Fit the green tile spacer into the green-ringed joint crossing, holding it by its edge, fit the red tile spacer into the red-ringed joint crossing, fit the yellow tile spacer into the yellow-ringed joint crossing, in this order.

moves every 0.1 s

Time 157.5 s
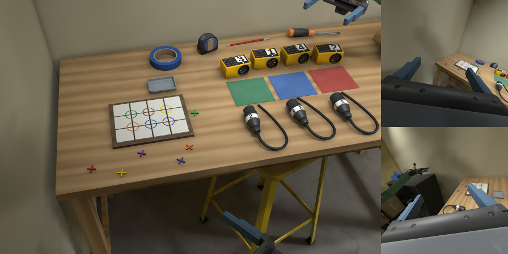C546 R588636483429507430430502571110e742660475 L502646328427507568568503573110e662682275

R500500498 L500501498
R497503498501501499500
R492507497501502497500
R484512494502504495500
R476517493503506493500
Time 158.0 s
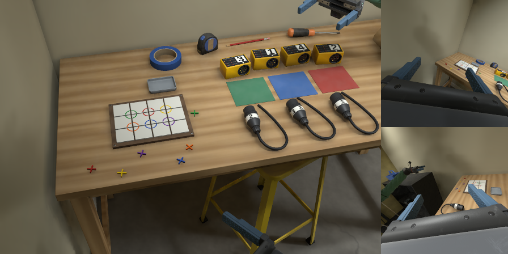C546 R583640481426512433433504574110e740659476 L502646327427507568568504573110e661682275

R469523491504508491500
R462527490506510489490
R457528489506511487500e470499516 L501501498
R455528489506512486477e465501514
R454527489506512486500e460503511
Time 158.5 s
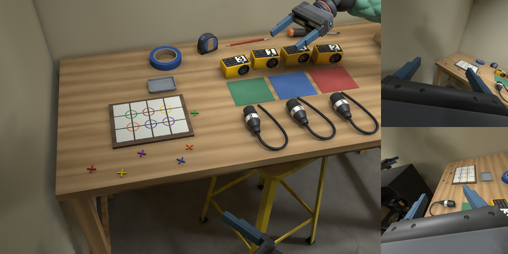C546 R560655477421535450450510586087e728659483 L502646327427507568568504573110e662682275

R455525488506512487487e456506506
R456525488507512487500e452510500
R456524489507512486487e447513494
R455524489506512486500
R455524488506511486487
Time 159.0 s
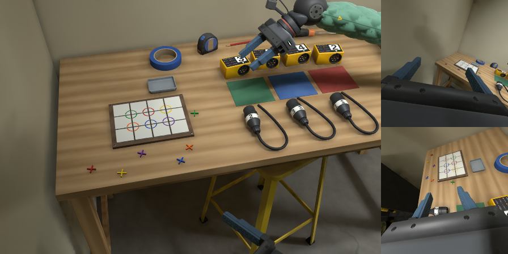C546 R535669472424559472473510596051e702665482 L502646327427507568568504573110e662682275

R456524488506511486500
R457524489506512487486
R458526489506511487500
R459528490506511487500
R462531491506510488500
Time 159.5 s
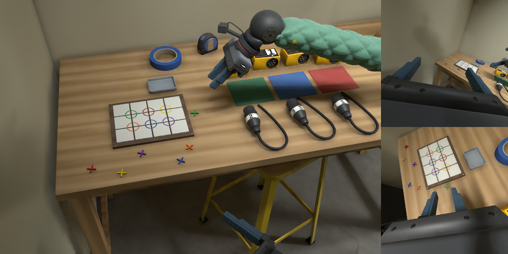C546 R512683467438578493495504600034e671668473 L502646327427507568568504573110e662682275

R468534491505508490500e456500478
R478535493504506493500
R488533495502504496500
R495526498501502498500 L501501499
R499518499
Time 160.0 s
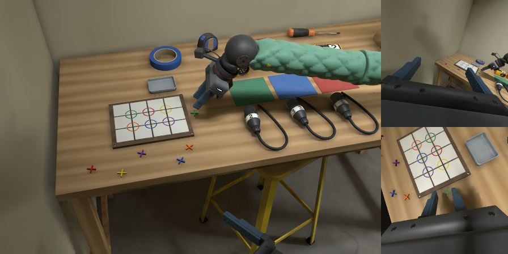C546 R503700465446584501503500600034e658669464 L502646327427507568568504573110e662682275

R500511499
R500506498
R500503498
hold
R501500499
hold
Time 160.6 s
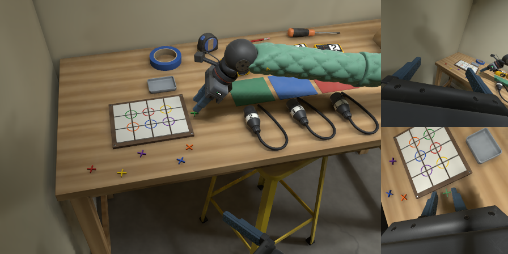C546 R503702465446584502503500600034e658670464 L502646328427507568568504573110e662682275

hold
hold
hold
R501500497
hold
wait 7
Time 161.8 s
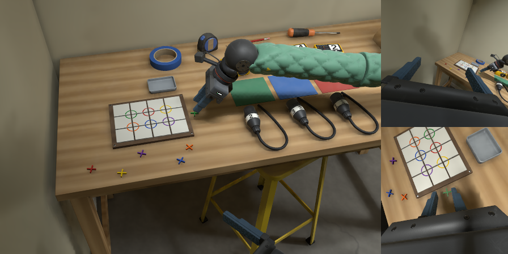C546 R503702465446584502503500600034e658670464 L502646328427507568568504573110e662682275

R498504500
R495507501
R494510501500501500500
R495512501
R497512501
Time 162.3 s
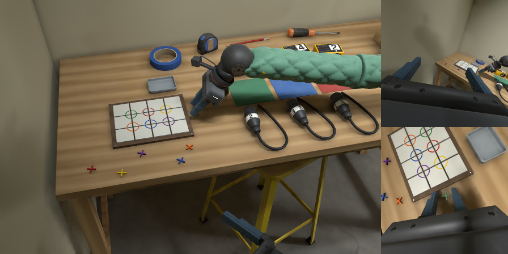C546 R501706466446584502504500600034e656670463 L502646328427507568568504573110e662682275

R499510500
R500508499
R500505499
hold
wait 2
R501500499500500500479
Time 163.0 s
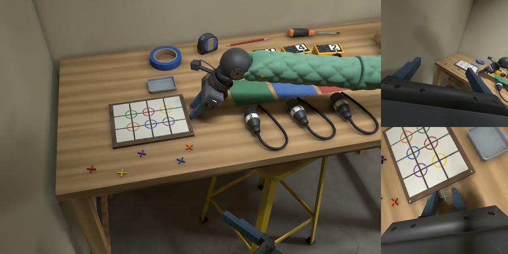C546 R500710466446584502504500600034e656670462 L502646328427507568568504573110e662682275

hold
hold
R500500498
hold
hold
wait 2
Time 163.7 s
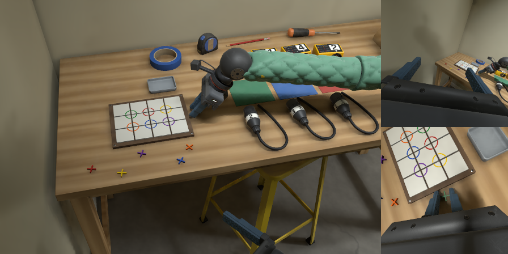C546 R500710466446584502504500600024e656670462 L502646328427507568568504573110e662682275

R500496499
R499491499
R494485498501499500500
R486481497501498500500
R473483496500496500500e469489500
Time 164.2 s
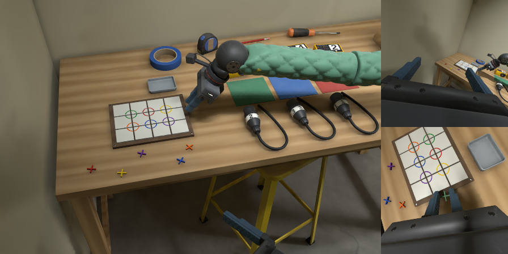C546 R496703466446584501502500600024e652668463 L502646328427507568568504573110e662682275

R464488495500495500500 L500502498
R457491494500494500500
R456494495500494500500
R455496494500494500500
R455498494500494501500
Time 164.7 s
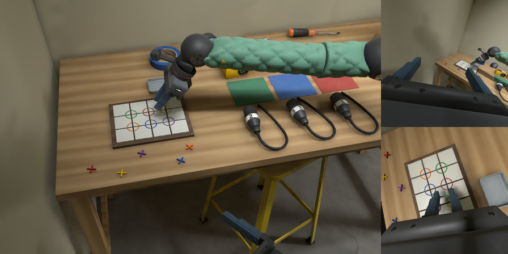C546 R472700464446584494490500600024e630658462 L502647328427507568568504573110e662682275

R457501494500494501500
R459504495501494500500
R466507495501495500500e457472483
R475509496500497500500
R487510497500498500500
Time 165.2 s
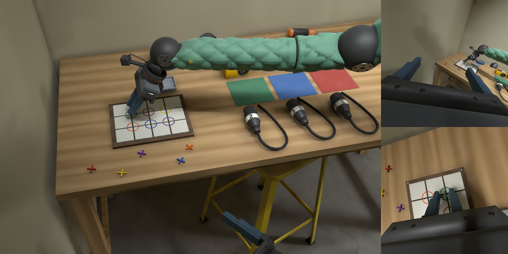C546 R453703463447584490481500598024e609645455 L502647327427507568568504573110e662682275

R495508499
R500507499
hold
hold
R501500498
hold
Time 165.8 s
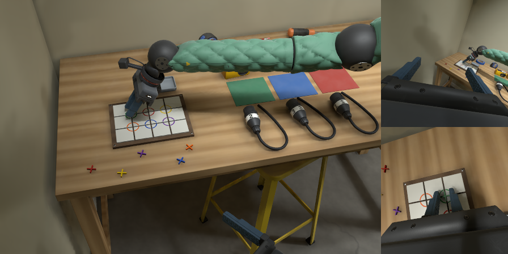C546 R452705462447584490481500598024e606644454 L502647327427507568568504573110e662682275

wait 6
R501500499
hold
hold
R501500499
hold
hold
R501502499500499501500
R501503499
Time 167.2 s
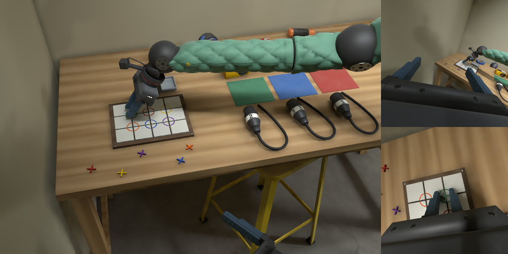C546 R452706463446584489480500598024e607644454 L502647327427507568568504573110e662682275

R501503499
hold
R501501499
R501502499
hold
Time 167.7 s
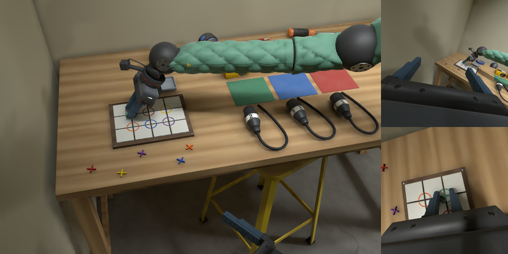C546 R452707463446583489480500598024e607644454 L502647327427507568568504573110e662682275

R501502498
hold
R501502499
hold
hold
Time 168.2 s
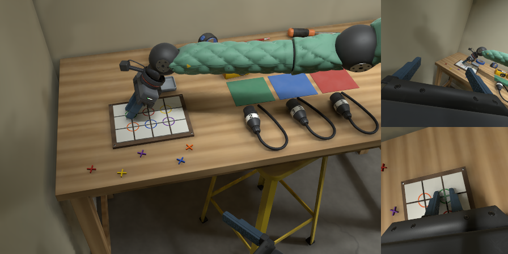C546 R452707463446583489480500598024e607644453 L502647328427507568568504573110e662682275

R501499499501500499512
hold
R501499499500500500500
hold
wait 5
R500499498
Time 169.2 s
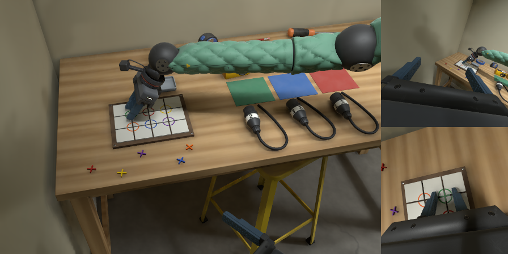C546 R452707463446584489480500598036e606644453 L502647328427507568568504573110e662682275

hold
hold
hold
R501496498
R500491496
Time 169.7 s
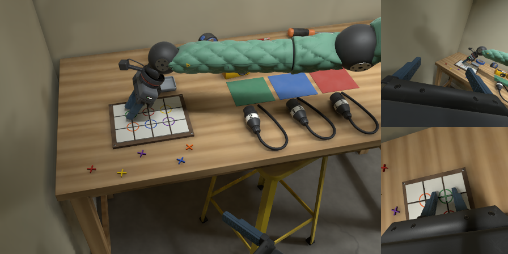C546 R452706462446584489480500598036e606644454 L502647327427507568568504573110e662682275

R497487490500501500500
R493486482500503500500
R488488471500505500500e484489489
R485491462500506500500e480485488
R482494456501507500500e476479489
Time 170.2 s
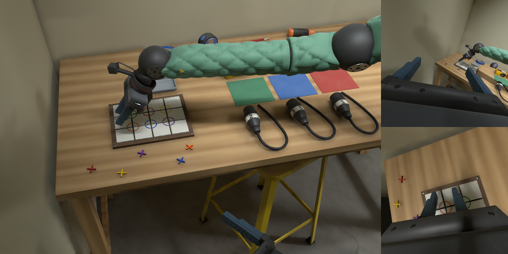C546 R446700448446584493488500599036e602641450 L502647327427507568568504573110e662682275

R481497454501508500500e472474488
R481500455500508500500e470473482
R482500454500508500500e469471477
R482502454500508500500e467467473
R483503458500507500500e467466468
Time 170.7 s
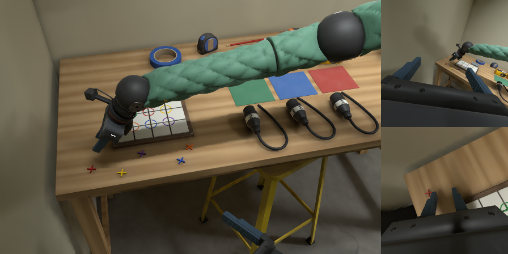C546 R435701424445584502504500600036e588628442 L502647327427507568568504573110e662682275

R486504465500506500500e472472464
R490504472500504500500e478480461
R495506482500503500500e485487465
R498507488e489491470
R501506494
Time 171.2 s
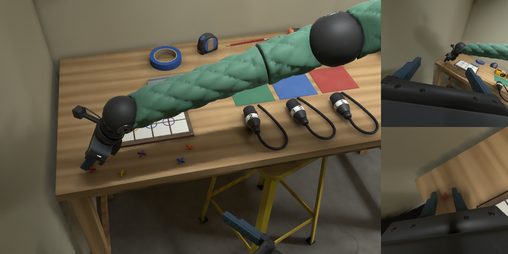C546 R430704414445584506510500600036e579620428 L502647327427507568568504573110e662682275

R502503497
R502501499
hold
hold
hold
R503503499
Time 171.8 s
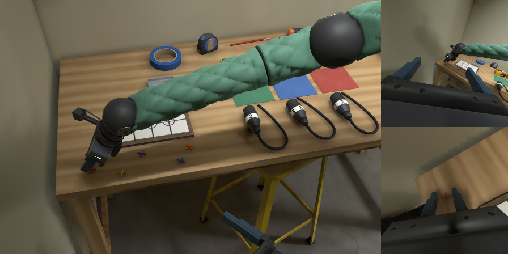C546 R430705413445584506510500600036e579620427 L502647327427507568568504573110e662682275

R504507499500499500500
R504509498
R503508498
R503506498
R503503499
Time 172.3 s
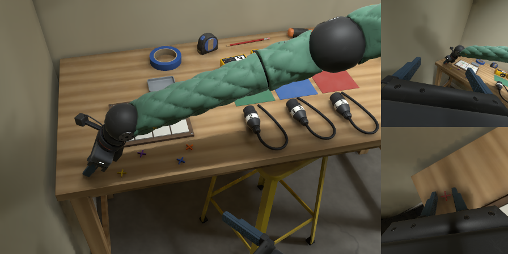C546 R430709413445584505509500600036e579620423 L502647327427507568568504573110e662682275

hold
hold
hold
R503499499500500499477
hold
hold
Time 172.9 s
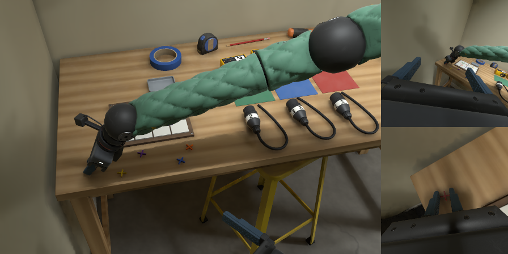C546 R430710413446584505509500600024e578620422 L502647328427507568568504573110e662682275

hold
hold
hold
R503494499
R503489501
R506484507500499501500
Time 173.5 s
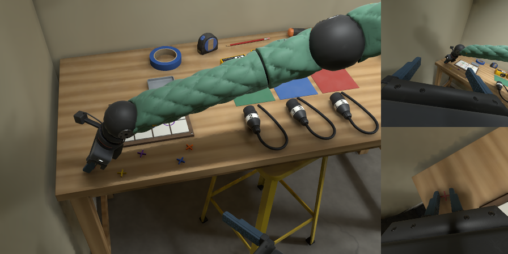C546 R430707414446584505509500600024e579620425 L502647327427507568568504573110e662682275

R511482514500497501500
R517485524500496500500
R522488532500495500500
R526492537499494500500
R527495539499493499500
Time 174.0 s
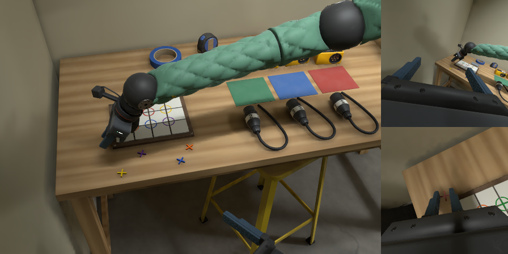C546 R441700430445584500500500600024e591626451 L502646328427507568568504573110e662682275

R528497540500493499500
R528499539500494500500
R528501539500494500500
R527502539500494500500
R526503539500494500500
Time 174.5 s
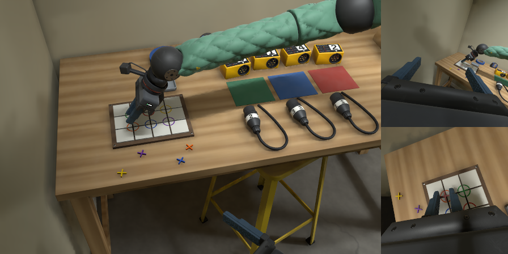C546 R456700452446584494489500599024e607629474 L502647328427507568568504573110e662682275

R525505537500494500500
R521506528500495500500
R516509522500496499500
R510510512
R505509505500499500500
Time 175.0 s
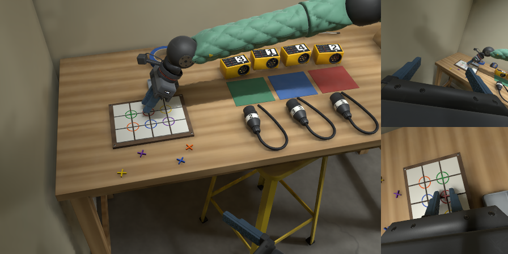C546 R465704465447584490481500598024e617630484 L502647328427507568568504573110e662682275

R502506500
R501503499
hold
R501500499
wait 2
R500501498
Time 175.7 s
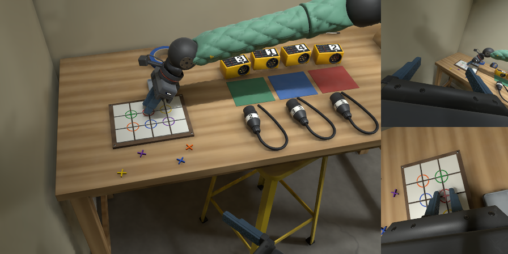C546 R465705465447584490481500598024e617631484 L502647328427507568568504573110e662682275

R500503498
R500503498
R501502499
R501502499
R501502499
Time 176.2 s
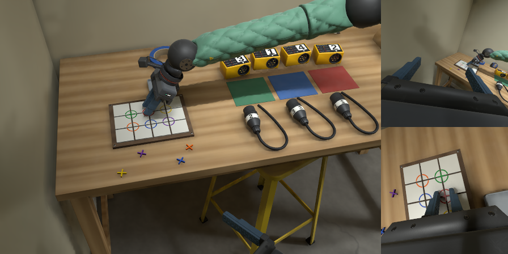C546 R465706465446584490481500598024e617631483 L502647327427507568568504573110e662682275

R501502498
hold
R500502499
hold
hold
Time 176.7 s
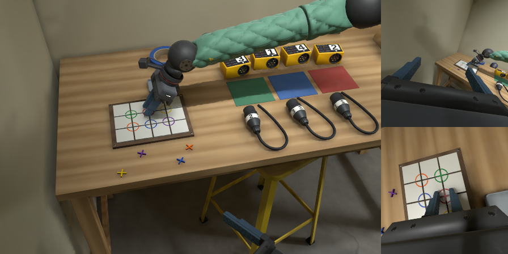C546 R465707465447584489481500598024e617631483 L502647327427507568568504573110e662682275

hold
R500499498500500500512
hold
hold
hold
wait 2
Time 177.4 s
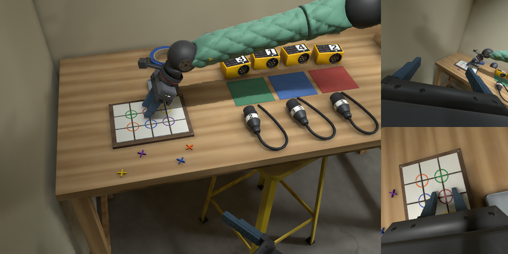C546 R465707465447584489481500598036e617631483 L502647327427507568568504573110e662682275

R501496499
R501492497
R499488491501501499500
R497487483501502498500
R494488473500503498500
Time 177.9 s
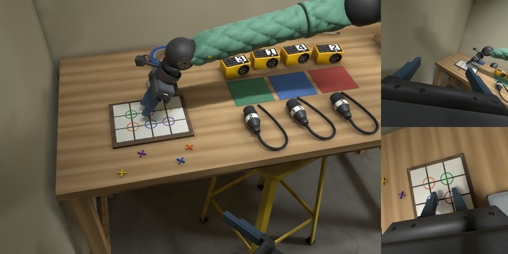C546 R464702460448585491483500599036e615630483 L502646328427507568568504573110e662682275

R492492464500504497500
R491495458501505495500
R490497456501505495500
R490499456500505496500
R490500457500505496500
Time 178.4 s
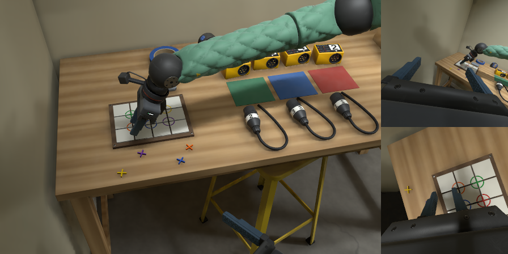C546 R458700438454589495492501600036e605629472 L502647327427507568568504573110e662682275

R490501457501506495500
R490502457501506495500
R491503455501505496500
R492504459501505496500
R493505465500504496500
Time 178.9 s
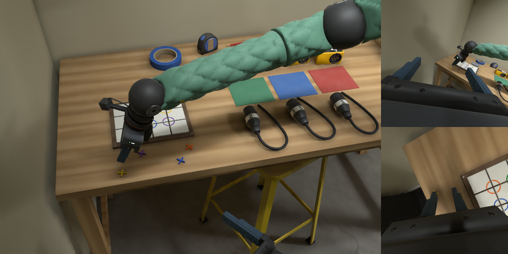C546 R452701416462592501502500600036e593627454 L502647327427507568568504573110e662682275

R494507473500503497500
R497508483
R499507490501501499500
R500506496
hold
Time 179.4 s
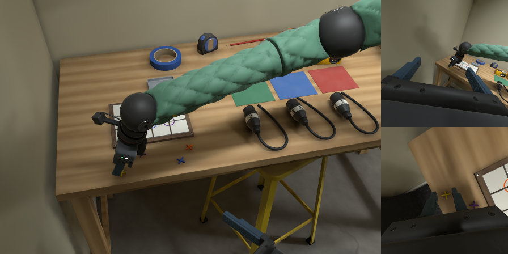C546 R451705410464593502505500600036e588627445 L502647328427507568568504573110e662682275

hold
R501500498
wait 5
R501501500
hold
hold
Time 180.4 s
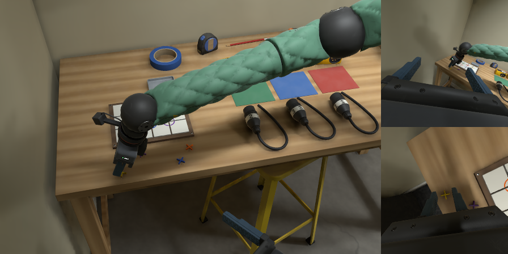C546 R451705410464593502505500600036e588627445 L502647328427507568568504573110e662682275

hold
R501504498
R501508498
R501510498
R500509498
R500507499
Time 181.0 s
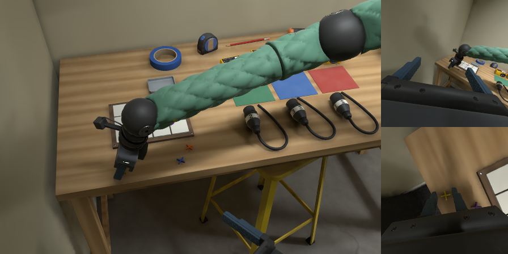C546 R451709409464593502505500600036e588628442 L502647327427507568568504573110e662682275

R501504499
hold
hold
hold
R500500499500500500477
hold
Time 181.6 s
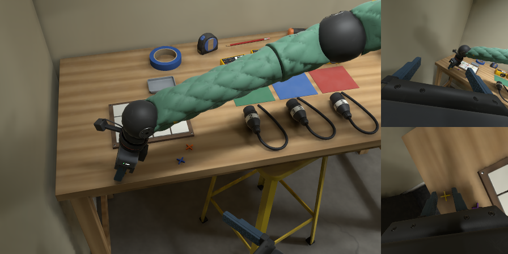C546 R451710410464593502505500600036e588628442 L502647328427507568568504573110e662682275

hold
hold
hold
hold
R501495499
R502490501
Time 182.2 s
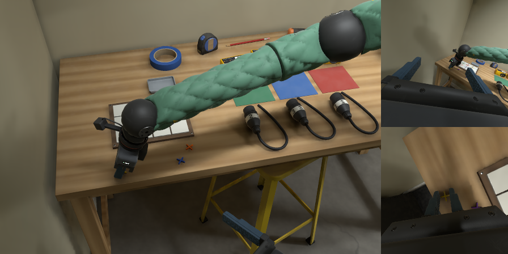C546 R451709410464593502505500600024e588628442 L502647327427507568568504573110e662682275

R505485507500499500500
R508484515500498500500e508501519
R513485527500497500500e513503528
R517489536500495500500e517502534
R519492543500495500500
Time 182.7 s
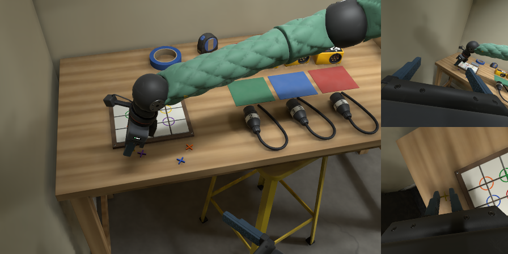C546 R457701424464593500499500600024e595629457 L502646328427507568568504573110e662682275

R520495542499495500500
R521497544500495500500
R521498544500494500500
R521500544500494500500
R521502545500495499500
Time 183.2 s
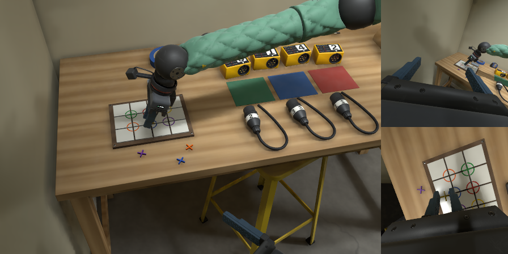C546 R469700448464593496489500599024e609628477 L502646328427507568568504573110e662682275

R520504542500495499500
R519504541500495500500
R517507534500496500500
R512509524500497500500
R507510514500498500500
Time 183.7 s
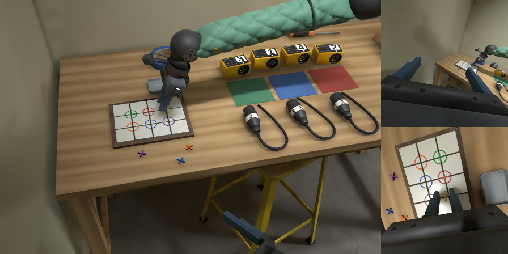C546 R477703467464593493482500598024e619628488 L502646328427507568568504573110e662682275

R504509507
R502506501
R501503499
hold
hold
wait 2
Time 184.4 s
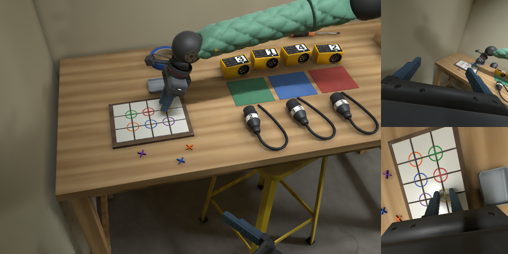C546 R478706468464593493481500598024e620629489 L502647328427507568568504573110e662682275

R500500497
hold
hold
R500500498
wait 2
R501501499
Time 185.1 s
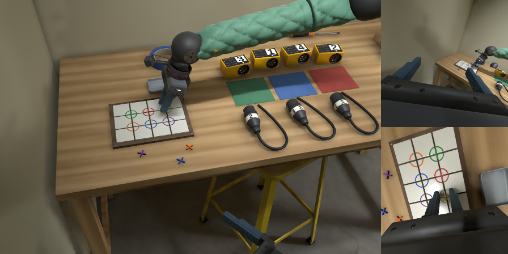C546 R478706467464593493481500598024e620629488 L502647327427507568568504573110e662682275

R502502500
R502503499
R501503499
R500502498
R500502498
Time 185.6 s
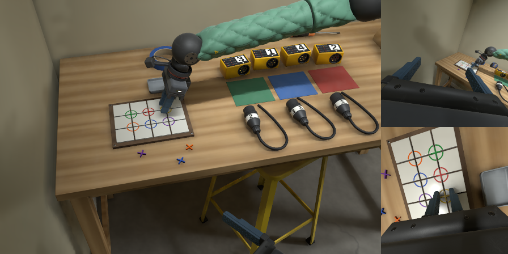C546 R478707467464593493481500598024e620629488 L502647328427507568568504573110e662682275

hold
R501503499
hold
hold
R501501499
hold
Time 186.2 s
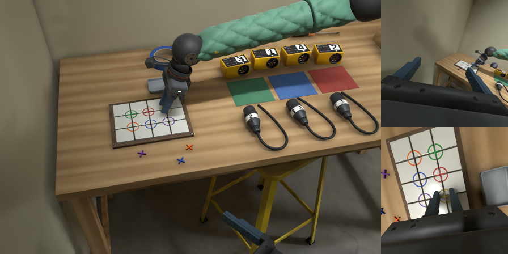C546 R478707468464593493481500598024e620629488 L502647328427507568568504573110e662682275

R501500500
hold
R500500499
hold
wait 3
R501500499501500500512
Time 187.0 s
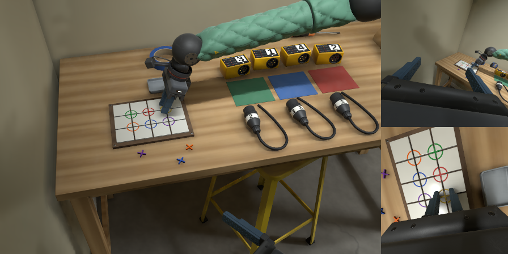C546 R478708468464593493481500598024e620629488 L502647328427507568568504573110e662682275

hold
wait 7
R501500499
hold
hold
R500497499
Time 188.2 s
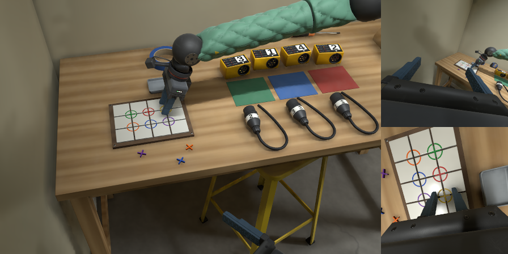C546 R478708468464593493481500598036e620629488 L502647327427507568568504573110e662682275

R501492499500500500515
R502486498
R505481497500500500530
R511476496
R517473495500500500514
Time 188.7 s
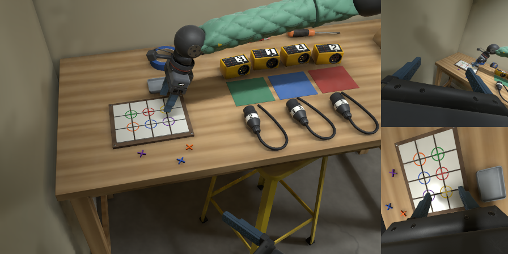C546 R481699467464593493481500598066e623627493 L502647327427507568568504573110e662682275

R522471493
R524472492500499500515
R522474492
R517478493500500499515
R513482495
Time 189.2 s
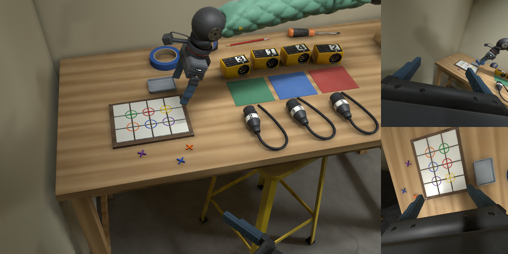C546 R492685464464593493481500598110e632624502 L502646327427507568568504573110e662682275

R509487495
R507492497
R504494497
R502497498
hold
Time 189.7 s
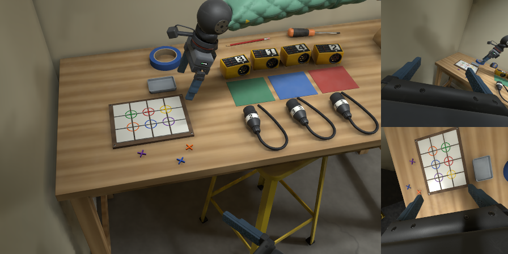C546 R495680463465593493481500598110e634622504 L502646328427507568568504573110e662682275

hold
hold
hold
hold
hold
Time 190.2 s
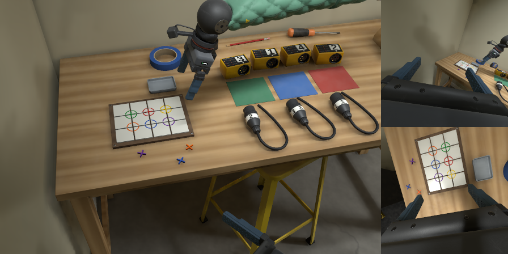C546 R495680463465593493481500598110e634622504 L502647328427507568568504573110e662682275

hold
hold
hold
hold
hold
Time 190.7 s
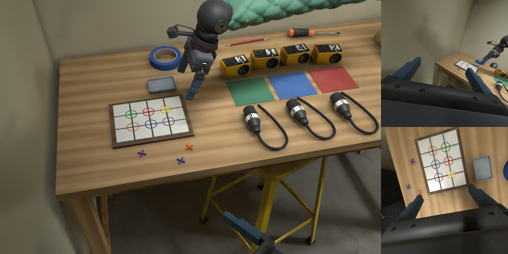C546 R495680463465593493481500598110e634622504 L502647328427507568568504573110e662682275

done
